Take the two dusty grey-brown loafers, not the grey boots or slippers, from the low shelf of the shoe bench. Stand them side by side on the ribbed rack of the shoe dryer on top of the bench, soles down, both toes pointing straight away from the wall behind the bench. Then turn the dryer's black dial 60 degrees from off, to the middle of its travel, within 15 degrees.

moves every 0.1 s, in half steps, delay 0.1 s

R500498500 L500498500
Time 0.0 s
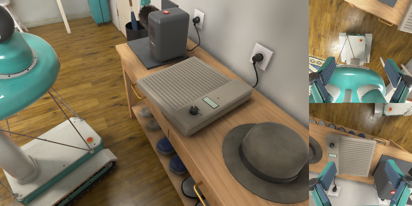C545 R488545394500600500430500571096e422477367 L434550472500600500571500429096e362482473

R500500500 L498500500
R498504500e500508500 L498506500e500508500
R498512498e498516500 L500512500e500516500
R498520498e500524500 L500520500e500524500
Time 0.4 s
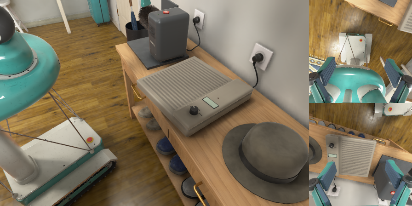C545 R488547394500600500430500571096e422478367 L434552472500600500571500429096e362484473

R500526500e500530500 L500526498e500530500
R500534500e500538500 L498534498e500536500
R500540500e500540500 L498540500e500540500
R500546500e502542500 L500546500e500542500
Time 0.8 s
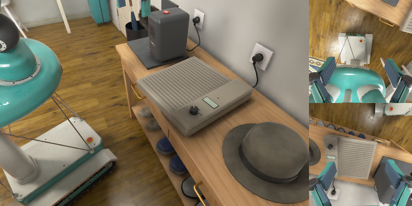C545 R488554394500600500430500571096e422486367 L434560472500600500570500429096e362492473

R498548500e502542500 L500548500e502542500
R498544500e500542500 L500542500e500542500
R500540498e500542500 L500538500e500542500
R500538500e500542500 L498538500e500542500
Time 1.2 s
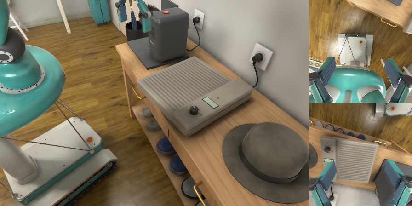C545 R488565394500600500430500571096e422495367 L434570472500600500571500429096e363501473

R500538500e500542500 L498540498e500542500
R498538500e500542500 L500538498e500542500
R498540500e500542500 L500540500e500542500
R500538500e500542500 L500538500e500542500
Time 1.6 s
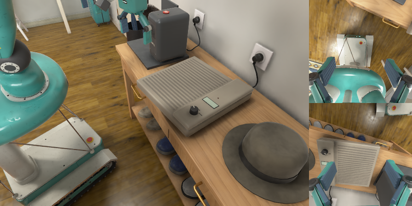C545 R488574394500600500430500571096e422504367 L434580472500600500570500429096e363510473

R500540500e500542500 L500538500e500542500
R500538500e500542500 L498538500e500542500
R498540498e500542500 L498540500e500542500
R498538498e500542500 L500538500e500542500
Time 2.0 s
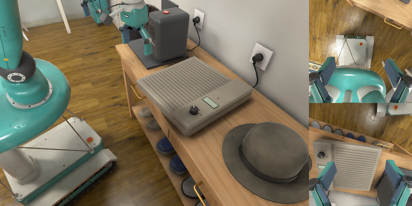C545 R488583394500600500430500571096e422514367 L434589472500600500570500429096e363519473

R500540500e500542500 L500540498e500542500
R500540500e500542500 L500540498e500542500
R498542500e500542500 L498542500e500542500
R498538500e500542500 L498538500e500542500
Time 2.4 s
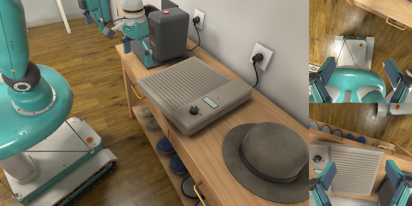C545 R488593394500600500430500571096e422523367 L434598472500600500570500429096e363529473

R500538500e500542500 L500538500e500542500
R500538500e500542500 L500538500e500542500
R500540500e500542500 L500540500e500542500
R500540500e500542500 L500540500e500542500
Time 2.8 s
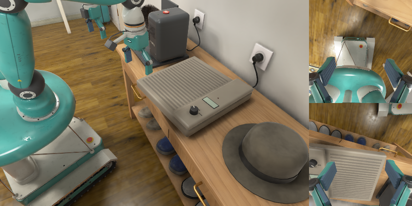C545 R488602394500600500430500571096e422532367 L434607472500600500570500429096e363538473

R500540498e500542500 L500540500e500542500
R498540498e500542500 L498540500e500542500
R498538500e500542500 L498538500e500542500
R500538500e500542500 L500538498e500542500
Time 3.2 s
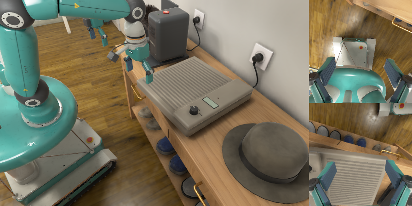C545 R488611394500600500430500571096e422541367 L434617472500600500571500429096e363547473

R500538500e500542500 L500538498e500542500
R500538500e500542500 L500538500e500542500
R498538500e500542500 L498538500e500542500
R500540500e500542500 L500540500e500542500
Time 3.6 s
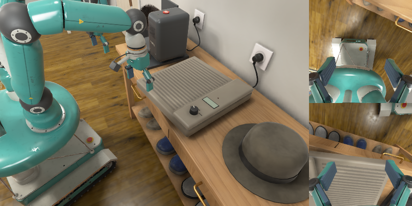C545 R488620394500600500430500571096e422550367 L434626472500600500571500429096e363556473

R500540500e500542500 L500540500e500542500
R500536500e500542500 L500536500e500542500
R498528500e498542500 L498528500e498540500
R498520500e498532500 L498520500e498532500
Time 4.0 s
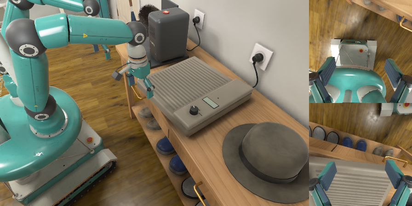C545 R488628394500600500430500571096e422557367 L434633472500600500571500429096e363563473

R500512498e500520500 L500512500e500520500
R500506498 L500506498
hold
hold
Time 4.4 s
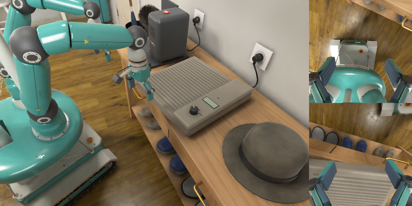C545 R488630394500600500430500571096e422562367 L434636472500600500570500429096e362568473

hold
R481504502502500500500 L495500522500498500500
R460510504504502501500 L491498543500494500500
R445522511508502502500 L485498560500492500500
R441536516509500504500 L481498570500490500500
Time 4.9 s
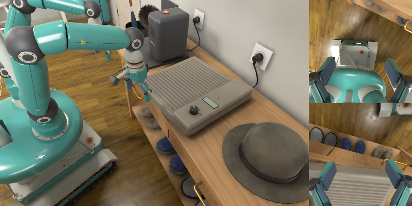C545 R482632395500600502430498572096e417561365 L432636478500600500572500431096e361568476

R442556524511500504500 L474498584500490500500
R444570531513500505500 L468498593500488500500
R451580537513500505500 L462498592500486500500
R459584540513500505500 L461498588502488500500
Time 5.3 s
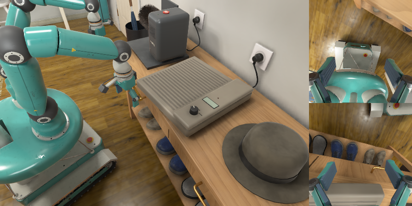C545 R471643400497599510430491571096e413560363 L427636494500600499577500436096e357569482

R466588544513500505500 L461498576502490500500
R472588547513500505500 L466498564502490500500
R475588548514500503500 L471498549500492500500
R481588549512498501500 L478498536500494500500
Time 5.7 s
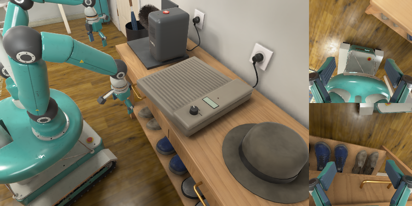C545 R464663410493598519431482570096e421562366 L419636511500600500582500443096e351569489

R486586554510500500500 L488496520
R491584560510500500500
R497582563511500498500 L498498500
R498580565511502494500
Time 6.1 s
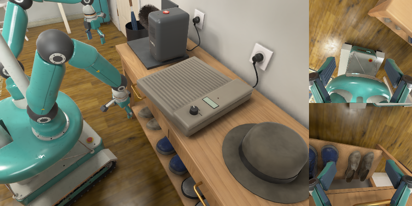C545 R460683421492596526431476568096e436568375 L416636516500600500584500445096e349569491

R498576569512504490500
R499574571511504486500
R502570576512506482500
R502566584512508480500
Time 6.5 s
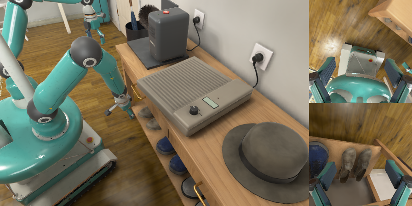C545 R460700436498594534431474567096e451580387 L416636516500600500584500445096e349569491

R506560589511510476500
R511554592512510472500
R517550594513512470500
R521548594511514468500
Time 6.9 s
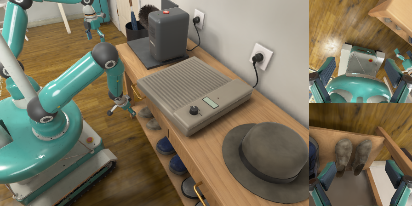C545 R461716457519589542432482571096e459598412 L416636516500600500584500445096e349569491

R525548595511514468500
R527550592511512468500 L500498500
R535552587511512468500
R539554584511512470500
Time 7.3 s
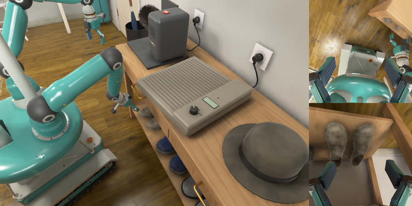C545 R466726474540580544436490576096e456612428 L416636516500600500584500445096e349569491

R540554580512510472500
R541552574512510474500
R538544563511508476500
R531536554510506480500
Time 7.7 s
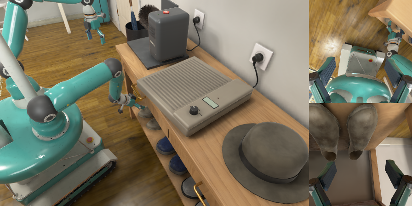C545 R476740493561564546442498581096e450637443 L416636516500600500584500445096e349569491

R526528542508506483500
R522522533507504487500
R512510519
hold
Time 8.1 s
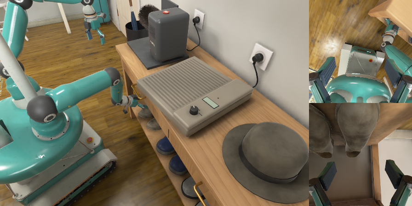C545 R480746500569555546444500583096e446648445 L416636516500600500584500445096e349569491

hold
hold
hold
hold
R502494502 L498496498
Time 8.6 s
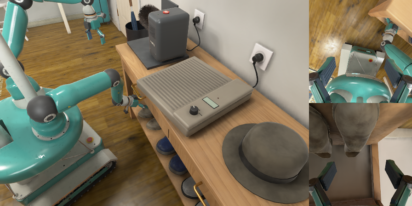C545 R481747501570555547444500583096e446649445 L416636516500600500584500445096e349569491

L498494498
hold
hold
hold
R519512508500500502500
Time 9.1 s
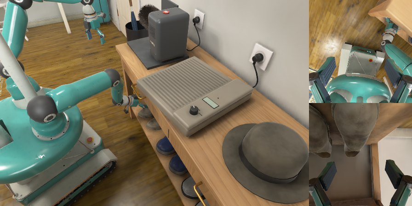C545 R481746501569555547444500583096e446648445 L416636516500600500584500445096e349569491

R537528518497500503500
R550544523497500503500 L500498500
R554552524497500505500
R551550519497500505500
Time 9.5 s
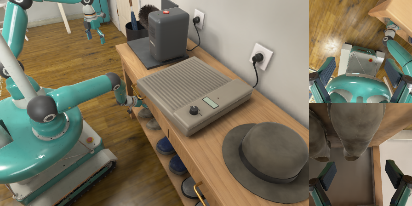C545 R489754505568557546444500583096e445660443 L416636516500600500584500445096e349569491

R541542517497500503500
R530534513
R523526509500500502500
R517516506500500502500
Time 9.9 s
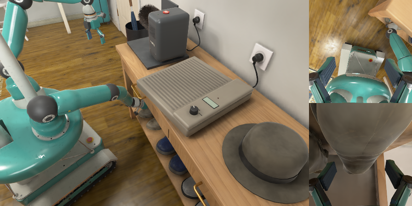C545 R497762508567559544445500583096e442671441 L416636516500600500584500445096e349569491

R511510504
R508506502
R504504501
hold
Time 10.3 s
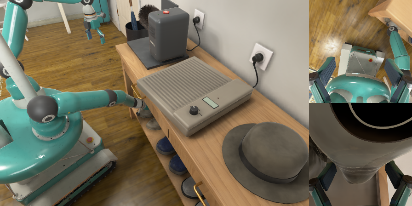C545 R500766509566560544445500583096e438679440 L416636516500600500584500445096e349569491

hold
hold
R500496500500500500460
R500496500500500500460
R500496500500500500460
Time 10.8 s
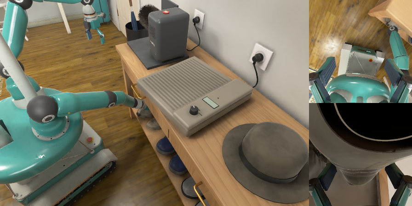C545 R501766510567560544445500583094e437680440 L416636516500600500584500445096e349569491

R500498500500500500460
R500498500500500500460
R500498498500500500490
R500498498500500500490
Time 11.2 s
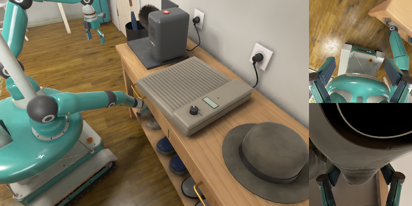C545 R501766510566560544445500583077e437680440 L416636516500600500584500445096e349569491

R500498498500500500490
R500498498500500500490
R500500498500500500490
R500500498500500500490
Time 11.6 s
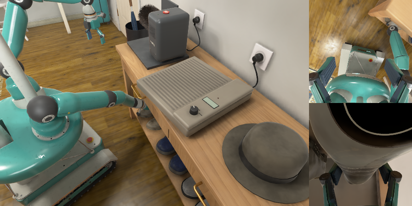C545 R501766510566560544445500583072e437679440 L416636516500600500584500445096e349569491

R500498498500500500490
hold
hold
R500500500500500498490
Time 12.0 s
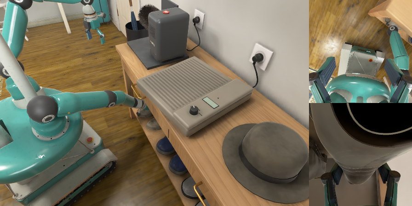C545 R501766510567560544445500583066e437679440 L416636516500600500584500445096e349569491

R500500500500500498490
R498500500500500500490
R498500500500500500490
R498494500500498500490
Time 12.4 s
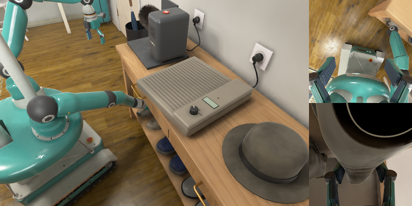C545 R501766510567560544445500584059e437680440 L416636516500600500584500445096e349569491

R495484497500498500490
R487470495498500500490
R479458493498500498490
R479462493500500498490
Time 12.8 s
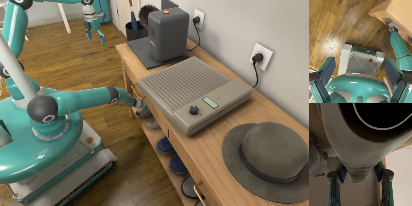C545 R499762509566560544445500583053e441673441 L416636516500600500584500445096e349569491

R489478496502500500490
R498488500500500498490
R500494500500500498490
R500494502500500498490
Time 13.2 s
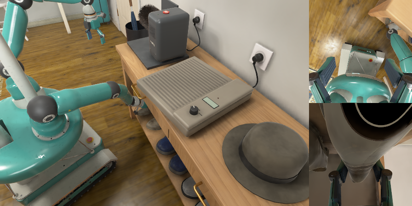C545 R496759508567560544445500583049e444666442 L416636516500600500584500445096e349569491

R497490495500500500500
R486482487500502500500
R476470477498502500500
R466462466496502501500
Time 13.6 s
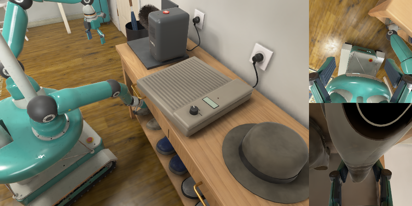C545 R493757505567561543445501584048e446660442 L416636516500600500584500445096e349569491

R461452453498504502500
R453444441498504502500
R451438432498502502500
R452436426497502503500
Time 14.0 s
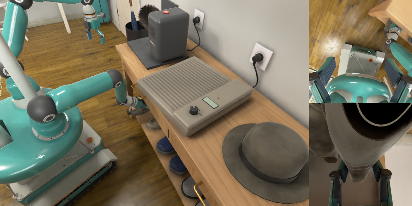C545 R485747495567563541447501585048e450647442 L416636516500600500584500445096e349569491

R456438421497502505500
R461442416499502506500
R468446411499500506500
R473450406498500508500
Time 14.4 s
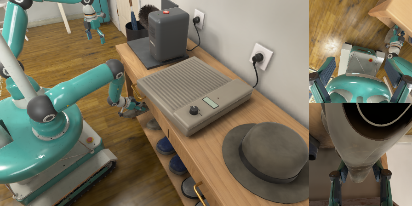C545 R475734475563566540447500585048e456627435 L416636516500600500584500445096e349569491

R482456402500500508500
R491464398502500511500
R502474394502500511500
R511480392502498511500
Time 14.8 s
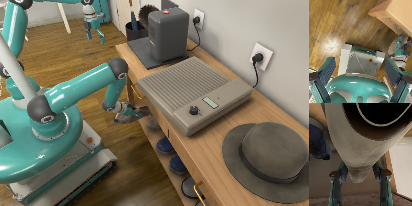C545 R473726453558571540447495584048e465618418 L416636516500600500584500445096e349569491

R519486394504498511500
R523490394504500509500
R525492395505500507500
R526490395505500507500
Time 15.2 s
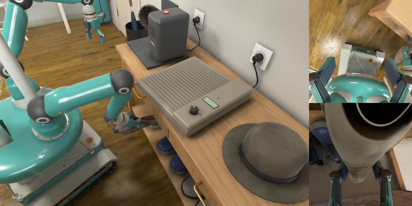C545 R476725433552574543446489584048e471616396 L416636516500600500584500445096e349569491

R528488396503502507500
R526486395501502504500
R525482395502502502500
R522476396502504500500
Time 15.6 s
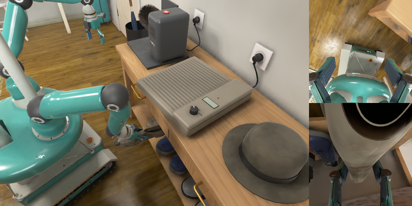C545 R483722407549575545447484583048e467609364 L416636516500600500584500445096e349569491

R518472397500506498500
R512468396500508500500
R508464397500508500500
R505458399498508498500
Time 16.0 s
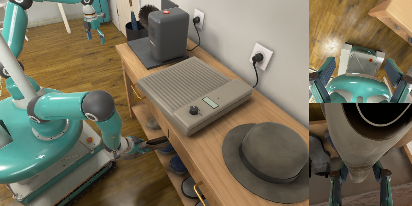C545 R486717387550575543451484586048e461603352 L416636516500600500584500445096e349569491

R500454402497510495500
R496448403495510495500
R493444407495510497500
R493440409495512495500
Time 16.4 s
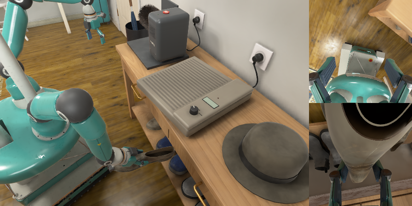C545 R485706363555575537457488590048e446590341 L416636516500600500584500445096e349569491

R490436412495514495500
R489430416493514492500
R490424420491514492500
R491418427492516490500
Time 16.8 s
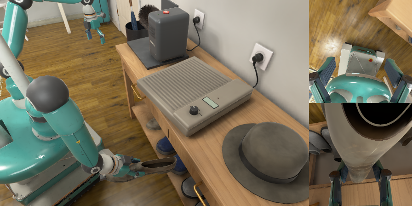C545 R483691345562574527466494594048e433579342 L416636516500600500584500445096e349569491

R492412433492516490500
R495408440490516490500
R499402447490518488500
R503396458491518486500
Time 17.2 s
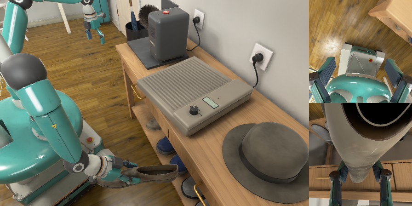C545 R482672331570570514478503598048e421567350 L416636516500600500584500445096e349569491

R507394469489518485500
R510392480487518485500
R517392497487516485500
R524392513487516485500
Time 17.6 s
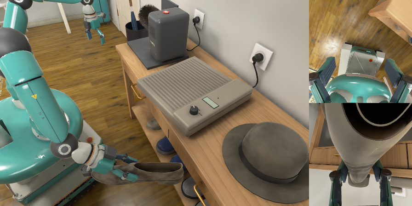C545 R484649327578563497492513599048e408558365 L416636516500600500584500445096e349569491

R531398529486514487500
R531404546488510489500
R533412558491508492500
R533420566493506496500
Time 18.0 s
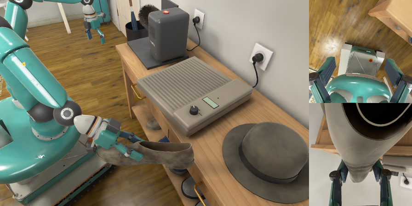C545 R491629336581557484503522597048e392555374 L416636516500600500584500445096e349569491

R531432564494502499500
R524448558496498501500
R519458553
R520460558500496502500
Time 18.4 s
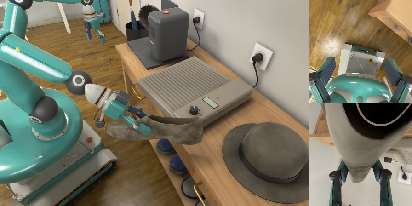C545 R496619348580557481504525597048e385556368 L416636516500600500584500445096e349569491

R527456573501490504500
R532458589503484505500
R534462599505482503500
R534466601508480502500
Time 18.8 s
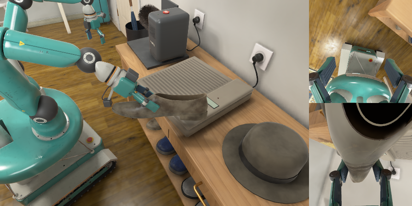C545 R502611365579561488496524597048e387558360 L416636516500600500584500445096e349569491

R533472603510476502500
R533478605512474503500
R533484605512474503500
R531490605512474503500
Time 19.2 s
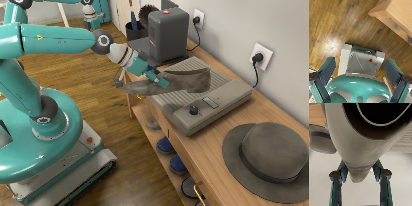C545 R510606391576564509476515596048e400559358 L416636516500600500584500445096e349569491

R528496606512472501500
R528502606515472499500
R529508604515474499500
R528514598513478499500
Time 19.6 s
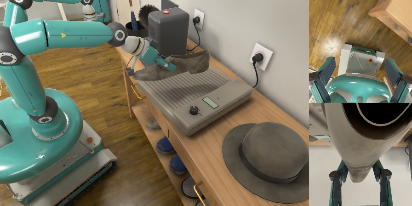C545 R516606412572563528459506591048e409559361 L416636516500600500584500445096e349569491

R524520589511482498500
R520526578509484498500
R517532563507486495500
R516538548507490495500
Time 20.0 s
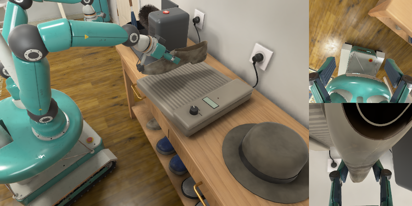C545 R521612431567561542447501585048e421561368 L416636516500600500584500445096e349569491

R514542530
R511542515
R505536503
R502528498
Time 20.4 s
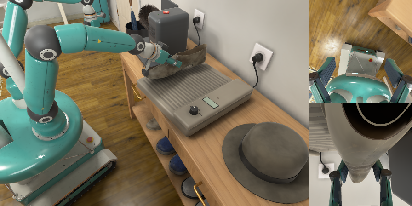C545 R524622437567559545444499583048e428564373 L416636516500600500584500445096e349569491

R501520496
R503510497
R500502498
hold
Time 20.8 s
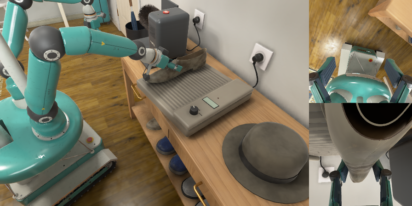C545 R524626437567559545445499583048e430565373 L416636516500600500584500445096e349569491

hold
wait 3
R499494496
hold
hold
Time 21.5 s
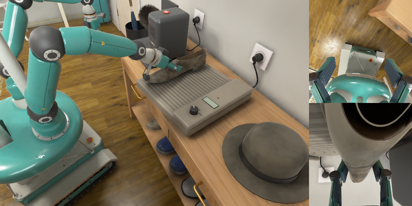C545 R524626437567559545445499583048e430565373 L416636516500600500584500445096e349569491

hold
R500496498500500500539
hold
hold
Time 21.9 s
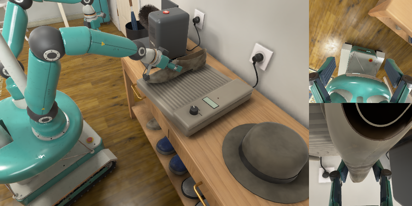C545 R524626437567559545445499583048e430565373 L416636516500600500584500445096e349569491

hold
R498498500
hold
hold
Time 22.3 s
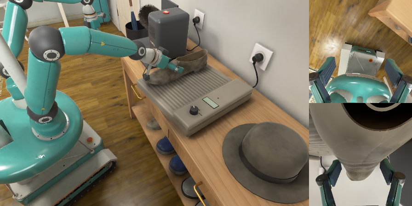C545 R524626437567559545445499583085e430565373 L416636516500600500584500445096e349569491

hold
R497494497
R486480491
R475462482
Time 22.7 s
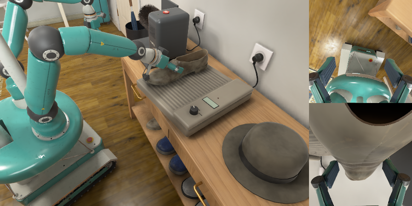C545 R524626436567559545445499583087e430565373 L416636516500600500584500445096e349569491

R467448474
R457438472
R445432472500498502500
R431436479501494504500
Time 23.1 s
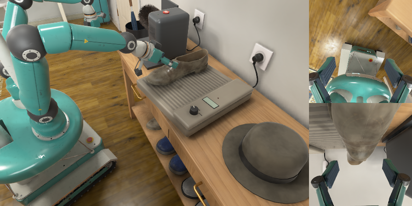C545 R515614431567559545445499583087e420561368 L416636516500600500584500445096e349569491

R414458500504490509500
R403482524505486513500
R401506540505482515500
R406522549504480517509
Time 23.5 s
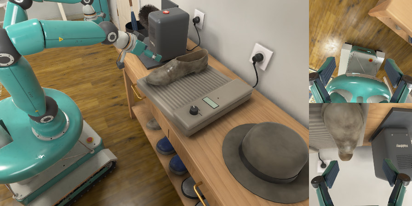C545 R494608434557563553437492577087e405559358 L416636516500600500584500445096e349569491

R410534557504480519500
R414542559504482519500
R420550561504484519500
R424556559504484519500
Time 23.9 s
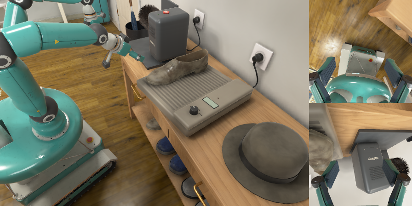C545 R478615444543567561430482569087e405560357 L416636516500600500584500445096e349569491

R428560558502484519500
R431566557500486518500
R435570554498488518500
R440574551498490518500
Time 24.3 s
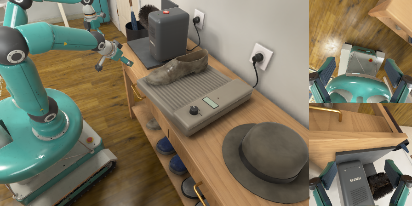C545 R461631458525572565426471561096e412559364 L416636516500600500584500445096e349569491

R446580550499492516500
R453586547497494514500
R464588545496496509500
R474590546496498507500
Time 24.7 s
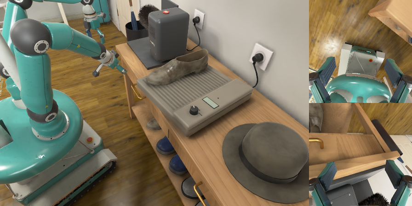C545 R451650468515575564427465559096e423561378 L416636516500600500584500445096e349569491

R486592544
R495594542498502500500
R505596536501506496500
R513598527502508492500
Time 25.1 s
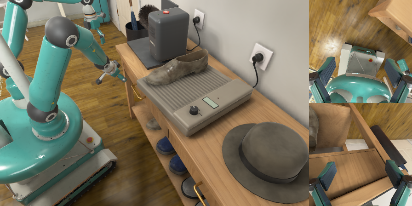C545 R450671477515576563428465560096e435569399 L416636516500600500584500445096e349569491

R518598520503512488500
R523598515502514482500
R527600508503516478500
R532600503503520476500
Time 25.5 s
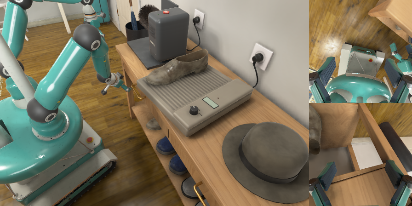C545 R454691481527574562430471566096e443580413 L416636516500600500584500445096e349569491

R536596502503522476500
R541594501503522474500
R545594499502522472500
R547594498502524472500
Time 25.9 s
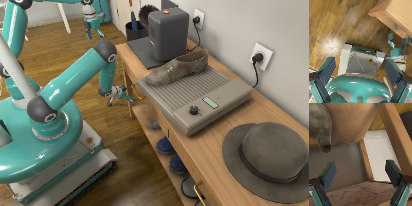C545 R463715481552564556438483577096e452610433 L416636516500600500584500445096e349569491

R552590497502524474500
R556588496501524476500
R561584493499524477500
R566578488498524479500
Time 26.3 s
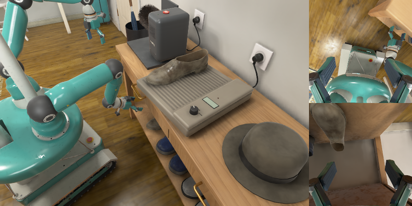C545 R473733480570554547448493585096e453631438 L416636516500600500584500445096e349569491

R571568482500520482500
R572558479501516486500
R567544475500512492500
R558530476499510494500
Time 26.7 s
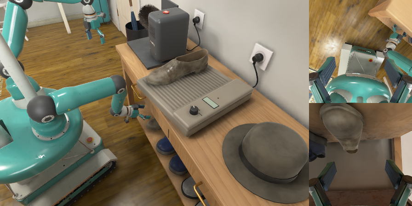C545 R489749476582545535461499592096e455655435 L416636516500600500584500445096e349569491

R547520479
R534514485500504498500
R518504492
hold
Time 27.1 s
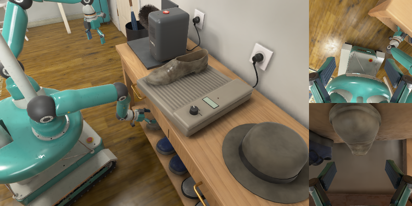C545 R497753472584544532464500593096e456659431 L416636516500600500584500445096e349569491

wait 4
R500498502
hold
hold
hold
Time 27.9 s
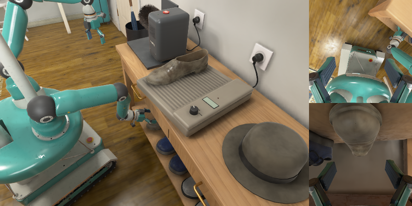C545 R497753473584544532464500593096e456660431 L416636516500600500584500445096e349569491

R521506509496500507500
R542520515495500515500
R553528520494500517500
R555536520492500519500
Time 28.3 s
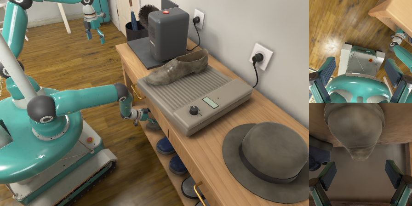C545 R504757476580552531464500593096e457661430 L416636516500600500584500445096e349569491

R551534519492500517500
R544530515495500513500
R532522513498500510500
R523514509498500508500
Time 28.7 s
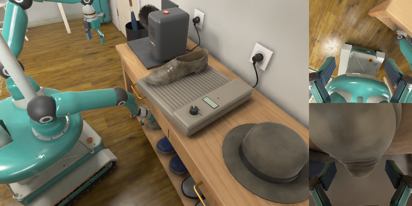C545 R514765479574561528465500594096e454667429 L416636516500600500584500445096e349569491

R515508505
R512506503
hold
hold
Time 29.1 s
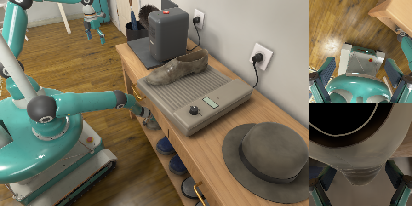C545 R517767480573562528465500594096e453670429 L416636516500600500584500445096e349569491

R500496500500500498500
R500496500500500498460
R500498500500500500460
R500496500500500500460
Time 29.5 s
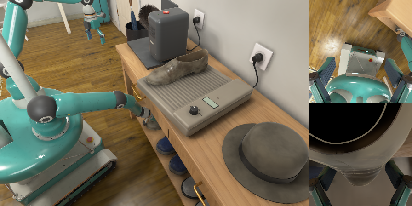C545 R517767480574562528465500594096e453671429 L416636516500600500584500445096e349569491

R500496500500500500460
R500496500500500500460
R500496500500500500490
R500498500500500500490
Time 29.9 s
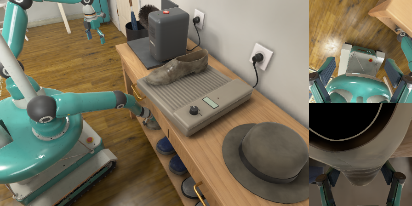C545 R517766480573562528465500594077e453671429 L416636516500600500584500445096e349569491

R500498500500500500490
R500498500500500500490
R500498500500500500490
R500498500500500500490
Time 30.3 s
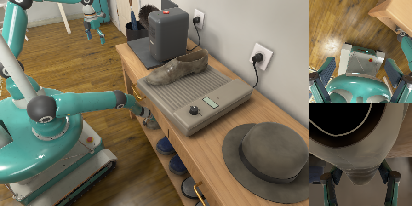C545 R517766480573562528465500594069e453671429 L416636516500600500584500445096e349569491

R500500500500500500490
R500498500500500498490
R498492498500500498490
R493484496500500500490
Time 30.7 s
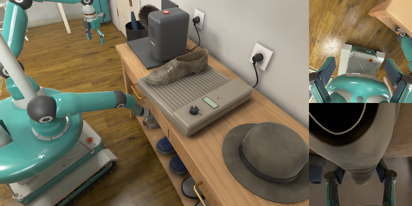C545 R517766480574562528464500593060e453670429 L416636516500600500584500445096e349569491

R483480494500500500490
R477480493500500498490
R483486494500500498490
R495490497500500500490
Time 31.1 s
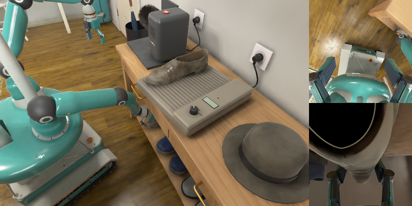C545 R513763479574562528464500593054e456665429 L416636516500600500584500445096e349569491

R498494500500500500490
hold
R496496499
R482492498
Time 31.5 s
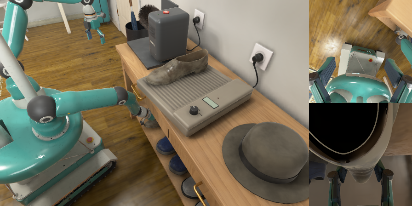C545 R512763479573562528464500593053e456664430 L416636516500600500584500445096e349569491

R462488496
R444484492
R433482488
R420478491498498500500
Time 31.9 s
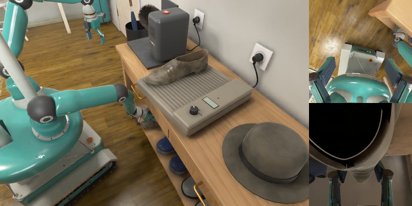C545 R501761477573562528464500593053e456659432 L416636516500600500584500445096e349569491

R409476495496496499500
R404472498493490503500
R402466498492486507500
R405460494490482510500
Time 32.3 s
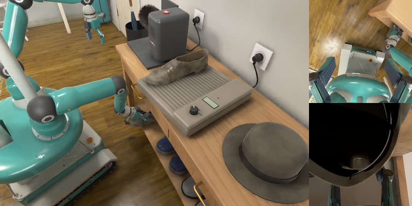C545 R483757476570565529459503591053e454653436 L416636516500600500584500445096e349569491

R406456490489478514500
R409452487488476518500
R413450486488474520500
R419450487488474520500
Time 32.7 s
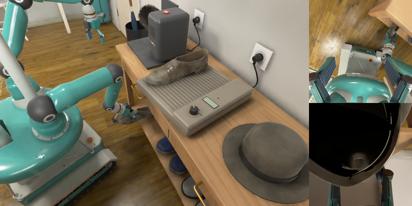C545 R463747474557575534444505583053e452638441 L416636516500600500584500445096e349569491

R423448486488474520500
R428446485490472518500
R432444485492472519500
R437440489491472521500
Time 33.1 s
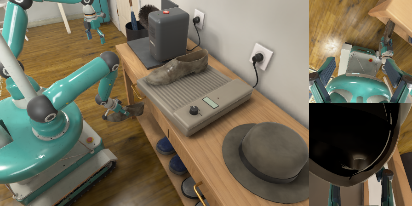C545 R445735470535586537426501568053e449618440 L416636516500600500584500445096e349569491

R440436491491472521500
R446430495494470519500
R453422498498470518500
R462410506500470518500
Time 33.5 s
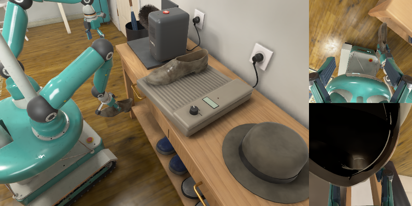C545 R434723469516591538415493553053e447604436 L416636516500600500584500445096e349569491

R471402512503472517500
R481396514505474513500
R490394510506478509500
R497392505507482508500
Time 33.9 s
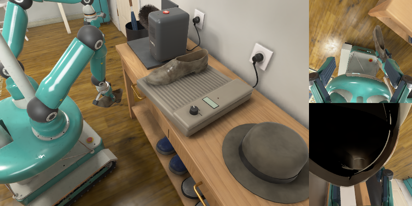C545 R429702471498591541408482535053e442585423 L416636516500600500584500445096e349569491

R500392500507484508500
R502392492507488506500
R503390486507490504500
R504390480508492502500
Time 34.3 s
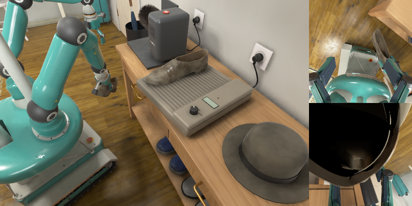C545 R429680470489589545406477524052e435570406 L416636516500600500584500445096e349569491

R505392475508494502500
R507396467510498500500
R508398463513500499500
R511400457513502497500
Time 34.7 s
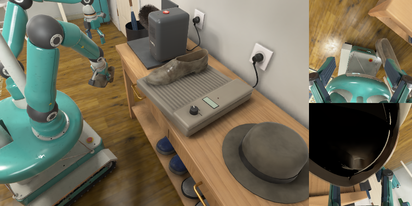C545 R430655463487585551405475518052e422560379 L416636516500600500584500445096e349569491

R514404452513504497500
R521408449513506495500
R527408449514510493500
R538412449514514491500
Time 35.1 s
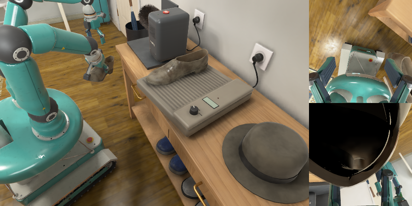C545 R434638453492581558405476520052e412559363 L416636516500600500584500445096e349569491

R548416449515516489500
R558420449513520488500
R566424451511522488500
R571430454511524488500
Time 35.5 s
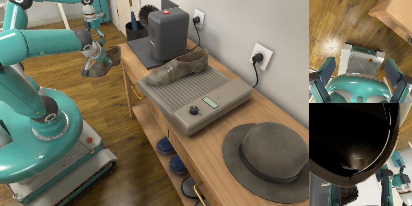C545 R444621441506575565406482530052e398562349 L416636516500600500584500445096e349569491

R577432455511526486500
R581436456509528486500
R585442455507530487500
R589446458507530487500
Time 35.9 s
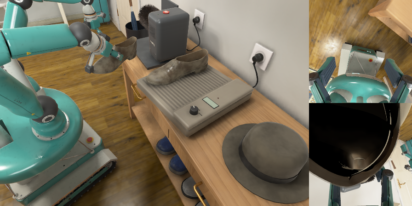C545 R461608432525570567412487546053e390562347 L416636516500600500584500445096e349569491

R593450458507530487500
R597458459504530489500
R601464460504530489500
R602472462504528489500
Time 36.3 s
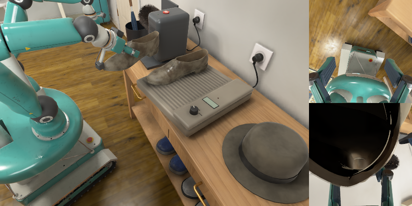C545 R480599422545565562423492564053e391561351 L416636516500600500584500445096e349569491

R604480463504528489500
R606490463504530491500
R606500463504528493500
R603512467504526493500
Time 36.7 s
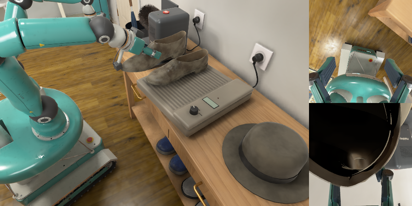C545 R505596413562560551439495579053e402559359 L416636516500600500584500445096e349569491

R601524468503524495500
R594536473501522496500
R584548479501520496500
R570556486502514498500
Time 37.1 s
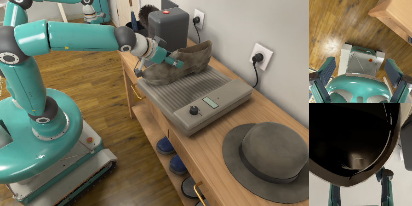C545 R525604408571558541453495588053e415560364 L416636516500600500584500445096e349569491

R559560492502510498500
R546560497502508500500
R532558503
R520548502
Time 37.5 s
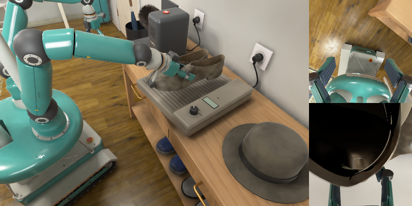C545 R534616407572558538457494590053e424563366 L416636516500600500584500445096e349569491

R510540502500502498500
R503528503
R502520500
R500512498
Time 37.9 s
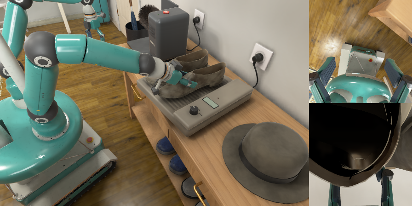C545 R537625408573557537458494591053e429565367 L416636516500600500584500445096e349569491

R500510498
R500506500
R498502500500500502500
hold
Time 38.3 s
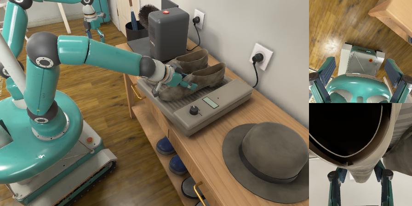C545 R537627408573557537458495591052e430566367 L416636516500600500584500445096e349569491

hold
R498498500500500500535
hold
hold
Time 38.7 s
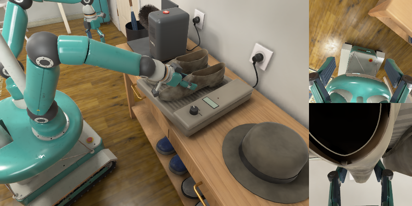C545 R537627408573557537458495591053e430566367 L416636516500600500584500445096e349569491

R500496498
hold
R500498500
R498496500
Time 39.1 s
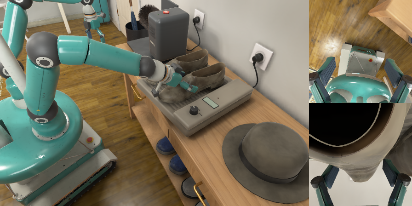C545 R537627408573557537458495591088e430566367 L416636516500600500584500445096e349569491

R489482494
R476466489
R465454482
R458446479
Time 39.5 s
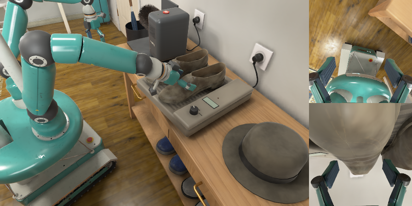C545 R533623406573557537458495591088e427565366 L416636516500600500584500445096e349569491

R451434471500500502500
R448430464499498506500
R464442449493498515500
R484464439487498524500
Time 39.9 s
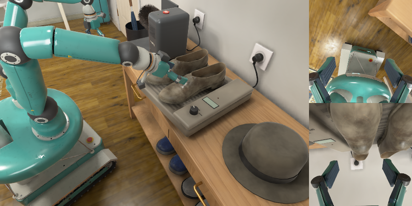C545 R523609399571559537458494590088e414560363 L416636516500600500584500445096e349569491

R507488438484498529500
R521506441481498533466
R530520445481498533500
R534524448481498531500
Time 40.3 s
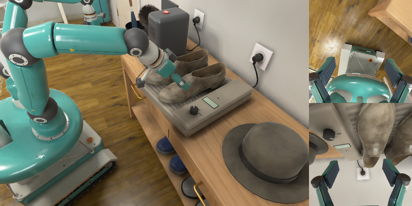C545 R526608385553580528457497590086e423563364 L416636516500600500584500445096e349569491

R535528450482498529500
R534528454484498527500
R529526461487500524500
R523520468488500518500
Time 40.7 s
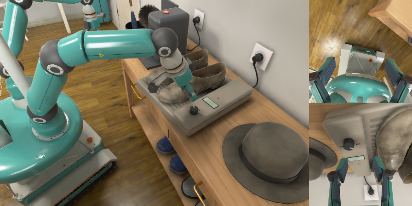C545 R532614376537591520456498590054e438571366 L416636516500600500584500445096e349569491

R515514477491500514500
R510512482494500511500
hold
R501498496
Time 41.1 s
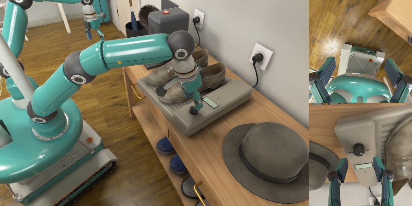C545 R535618371527595514456499590054e450581368 L416636516500600500584500445096e349569491

hold
hold
R506512501498500500500
R509528504498500498500
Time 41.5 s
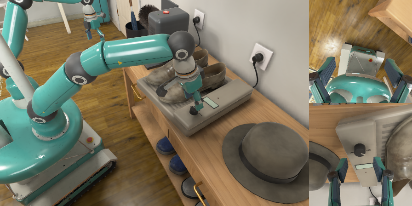C545 R536619371528595513457500590054e450581368 L416636516500600500584500445096e349569491

R509538504
R506536501
R504530501
R502522500
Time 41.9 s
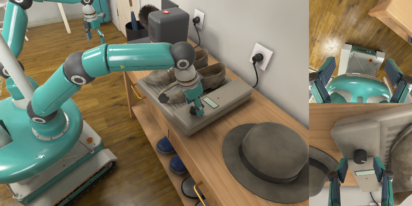C545 R537626372528595513457500590054e450581367 L416636516500600500584500445096e349569491

hold
R500500498
hold
R500498500500500500460
R498498500500500500460
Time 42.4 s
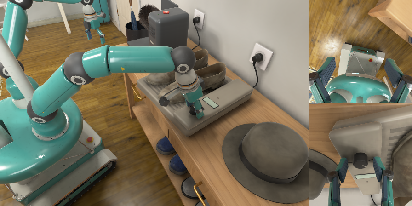C545 R538629372528595513457500590054e450581367 L416636516500600500584500445096e349569491

R498498500500500500460
hold
R500496500500500500460
R500496500500500500468
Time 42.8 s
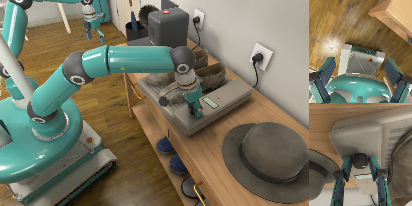C545 R538629372528595513457500590032e450581367 L416636516500600500584500445096e349569491

hold
hold
R500496500500506500500
R500496500500516500500
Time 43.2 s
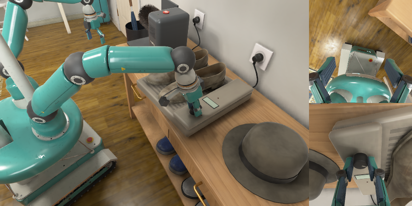C545 R538629372528595513457500590030e450581367 L416636516500600500584500445096e349569491

R500496500500526500500
R500496500500534500500
R500496500500538500500
R500496500500538500500
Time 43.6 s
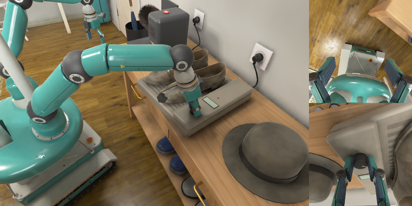C545 R538629372530595507476500597030e448579368 L416636516500600500584500445096e349569491

R500496500500538498500
R500496502500538498500
R500496502500538500500
R500496502500536500500
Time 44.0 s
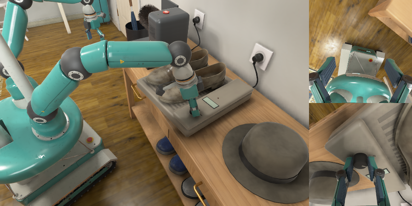C545 R538629371531595498505500600030e448578370 L416636516500600500584500445096e349569491

R500496502500536500500
R500496502500538500500
R500496502500538500500
R500498502500538500500
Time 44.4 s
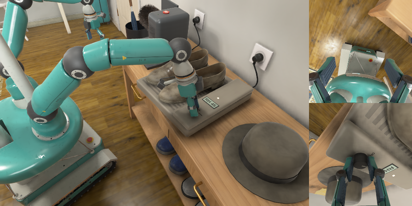C545 R538629371529595490532500595030e449579372 L416636516500600500584500445096e349569491

R500498502500536500500
R500498502500530500500
R500498502500520500500
R500498502500510500500
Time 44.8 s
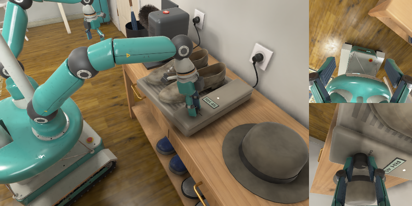C545 R538629371526595483553500585030e451581374 L416636516500600500584500445096e349569491

hold
hold
R500498502500500500523
hold
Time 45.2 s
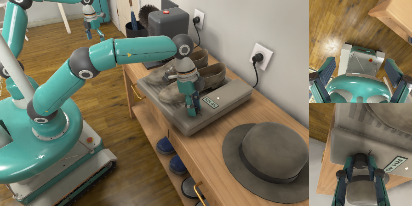C545 R538629371526595482556500583030e451581374 L416636516500600500584500445096e349569491

R500498502
hold
hold
hold
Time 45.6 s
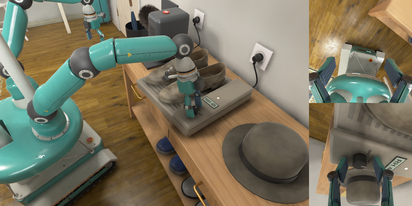C545 R538629372526595482556500583053e452581374 L416636516500600500584500445096e349569491

R500494500
R496482499
R490466498
R475448493
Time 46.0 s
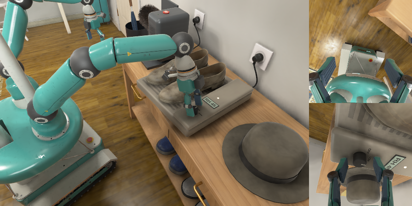C545 R537626372526595482556500583053e452581375 L416636516500600500584500445096e349569491

R459436489
R440436485
R428446483
R434460484
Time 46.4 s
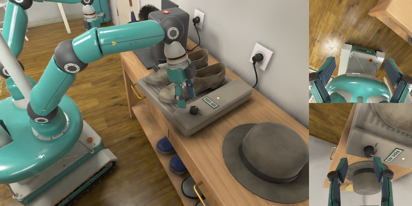C545 R527614369526595482556500583053e444574372 L416636516500600500584500445096e349569491

R450476487
R473490494
hold
R500498500
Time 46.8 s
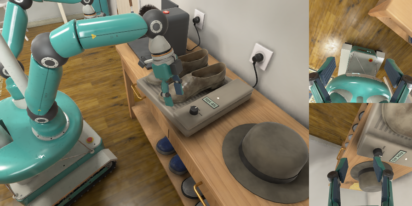C545 R518610367526595482556500583053e433567369 L416636516500600500584500445096e349569491

hold
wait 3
R500498498
hold
hold
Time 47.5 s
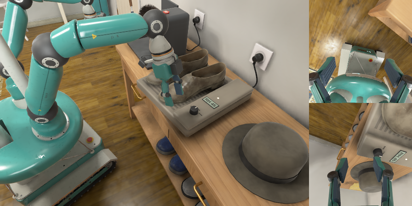C545 R518610367526595482556500583053e433567369 L416636516500600500584500445096e349569491

hold
hold
hold
hold
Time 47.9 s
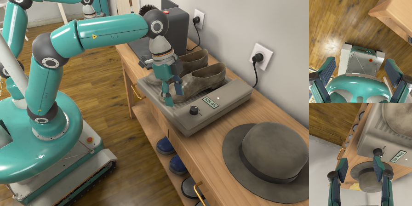C545 R518610367526595482556500583053e433567369 L416636516500600500584500445096e349569491

hold
hold
hold
hold
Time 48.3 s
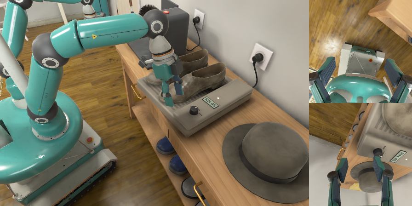C545 R518610367526595482556500583053e433567369 L416636516500600500584500445096e349569491

done
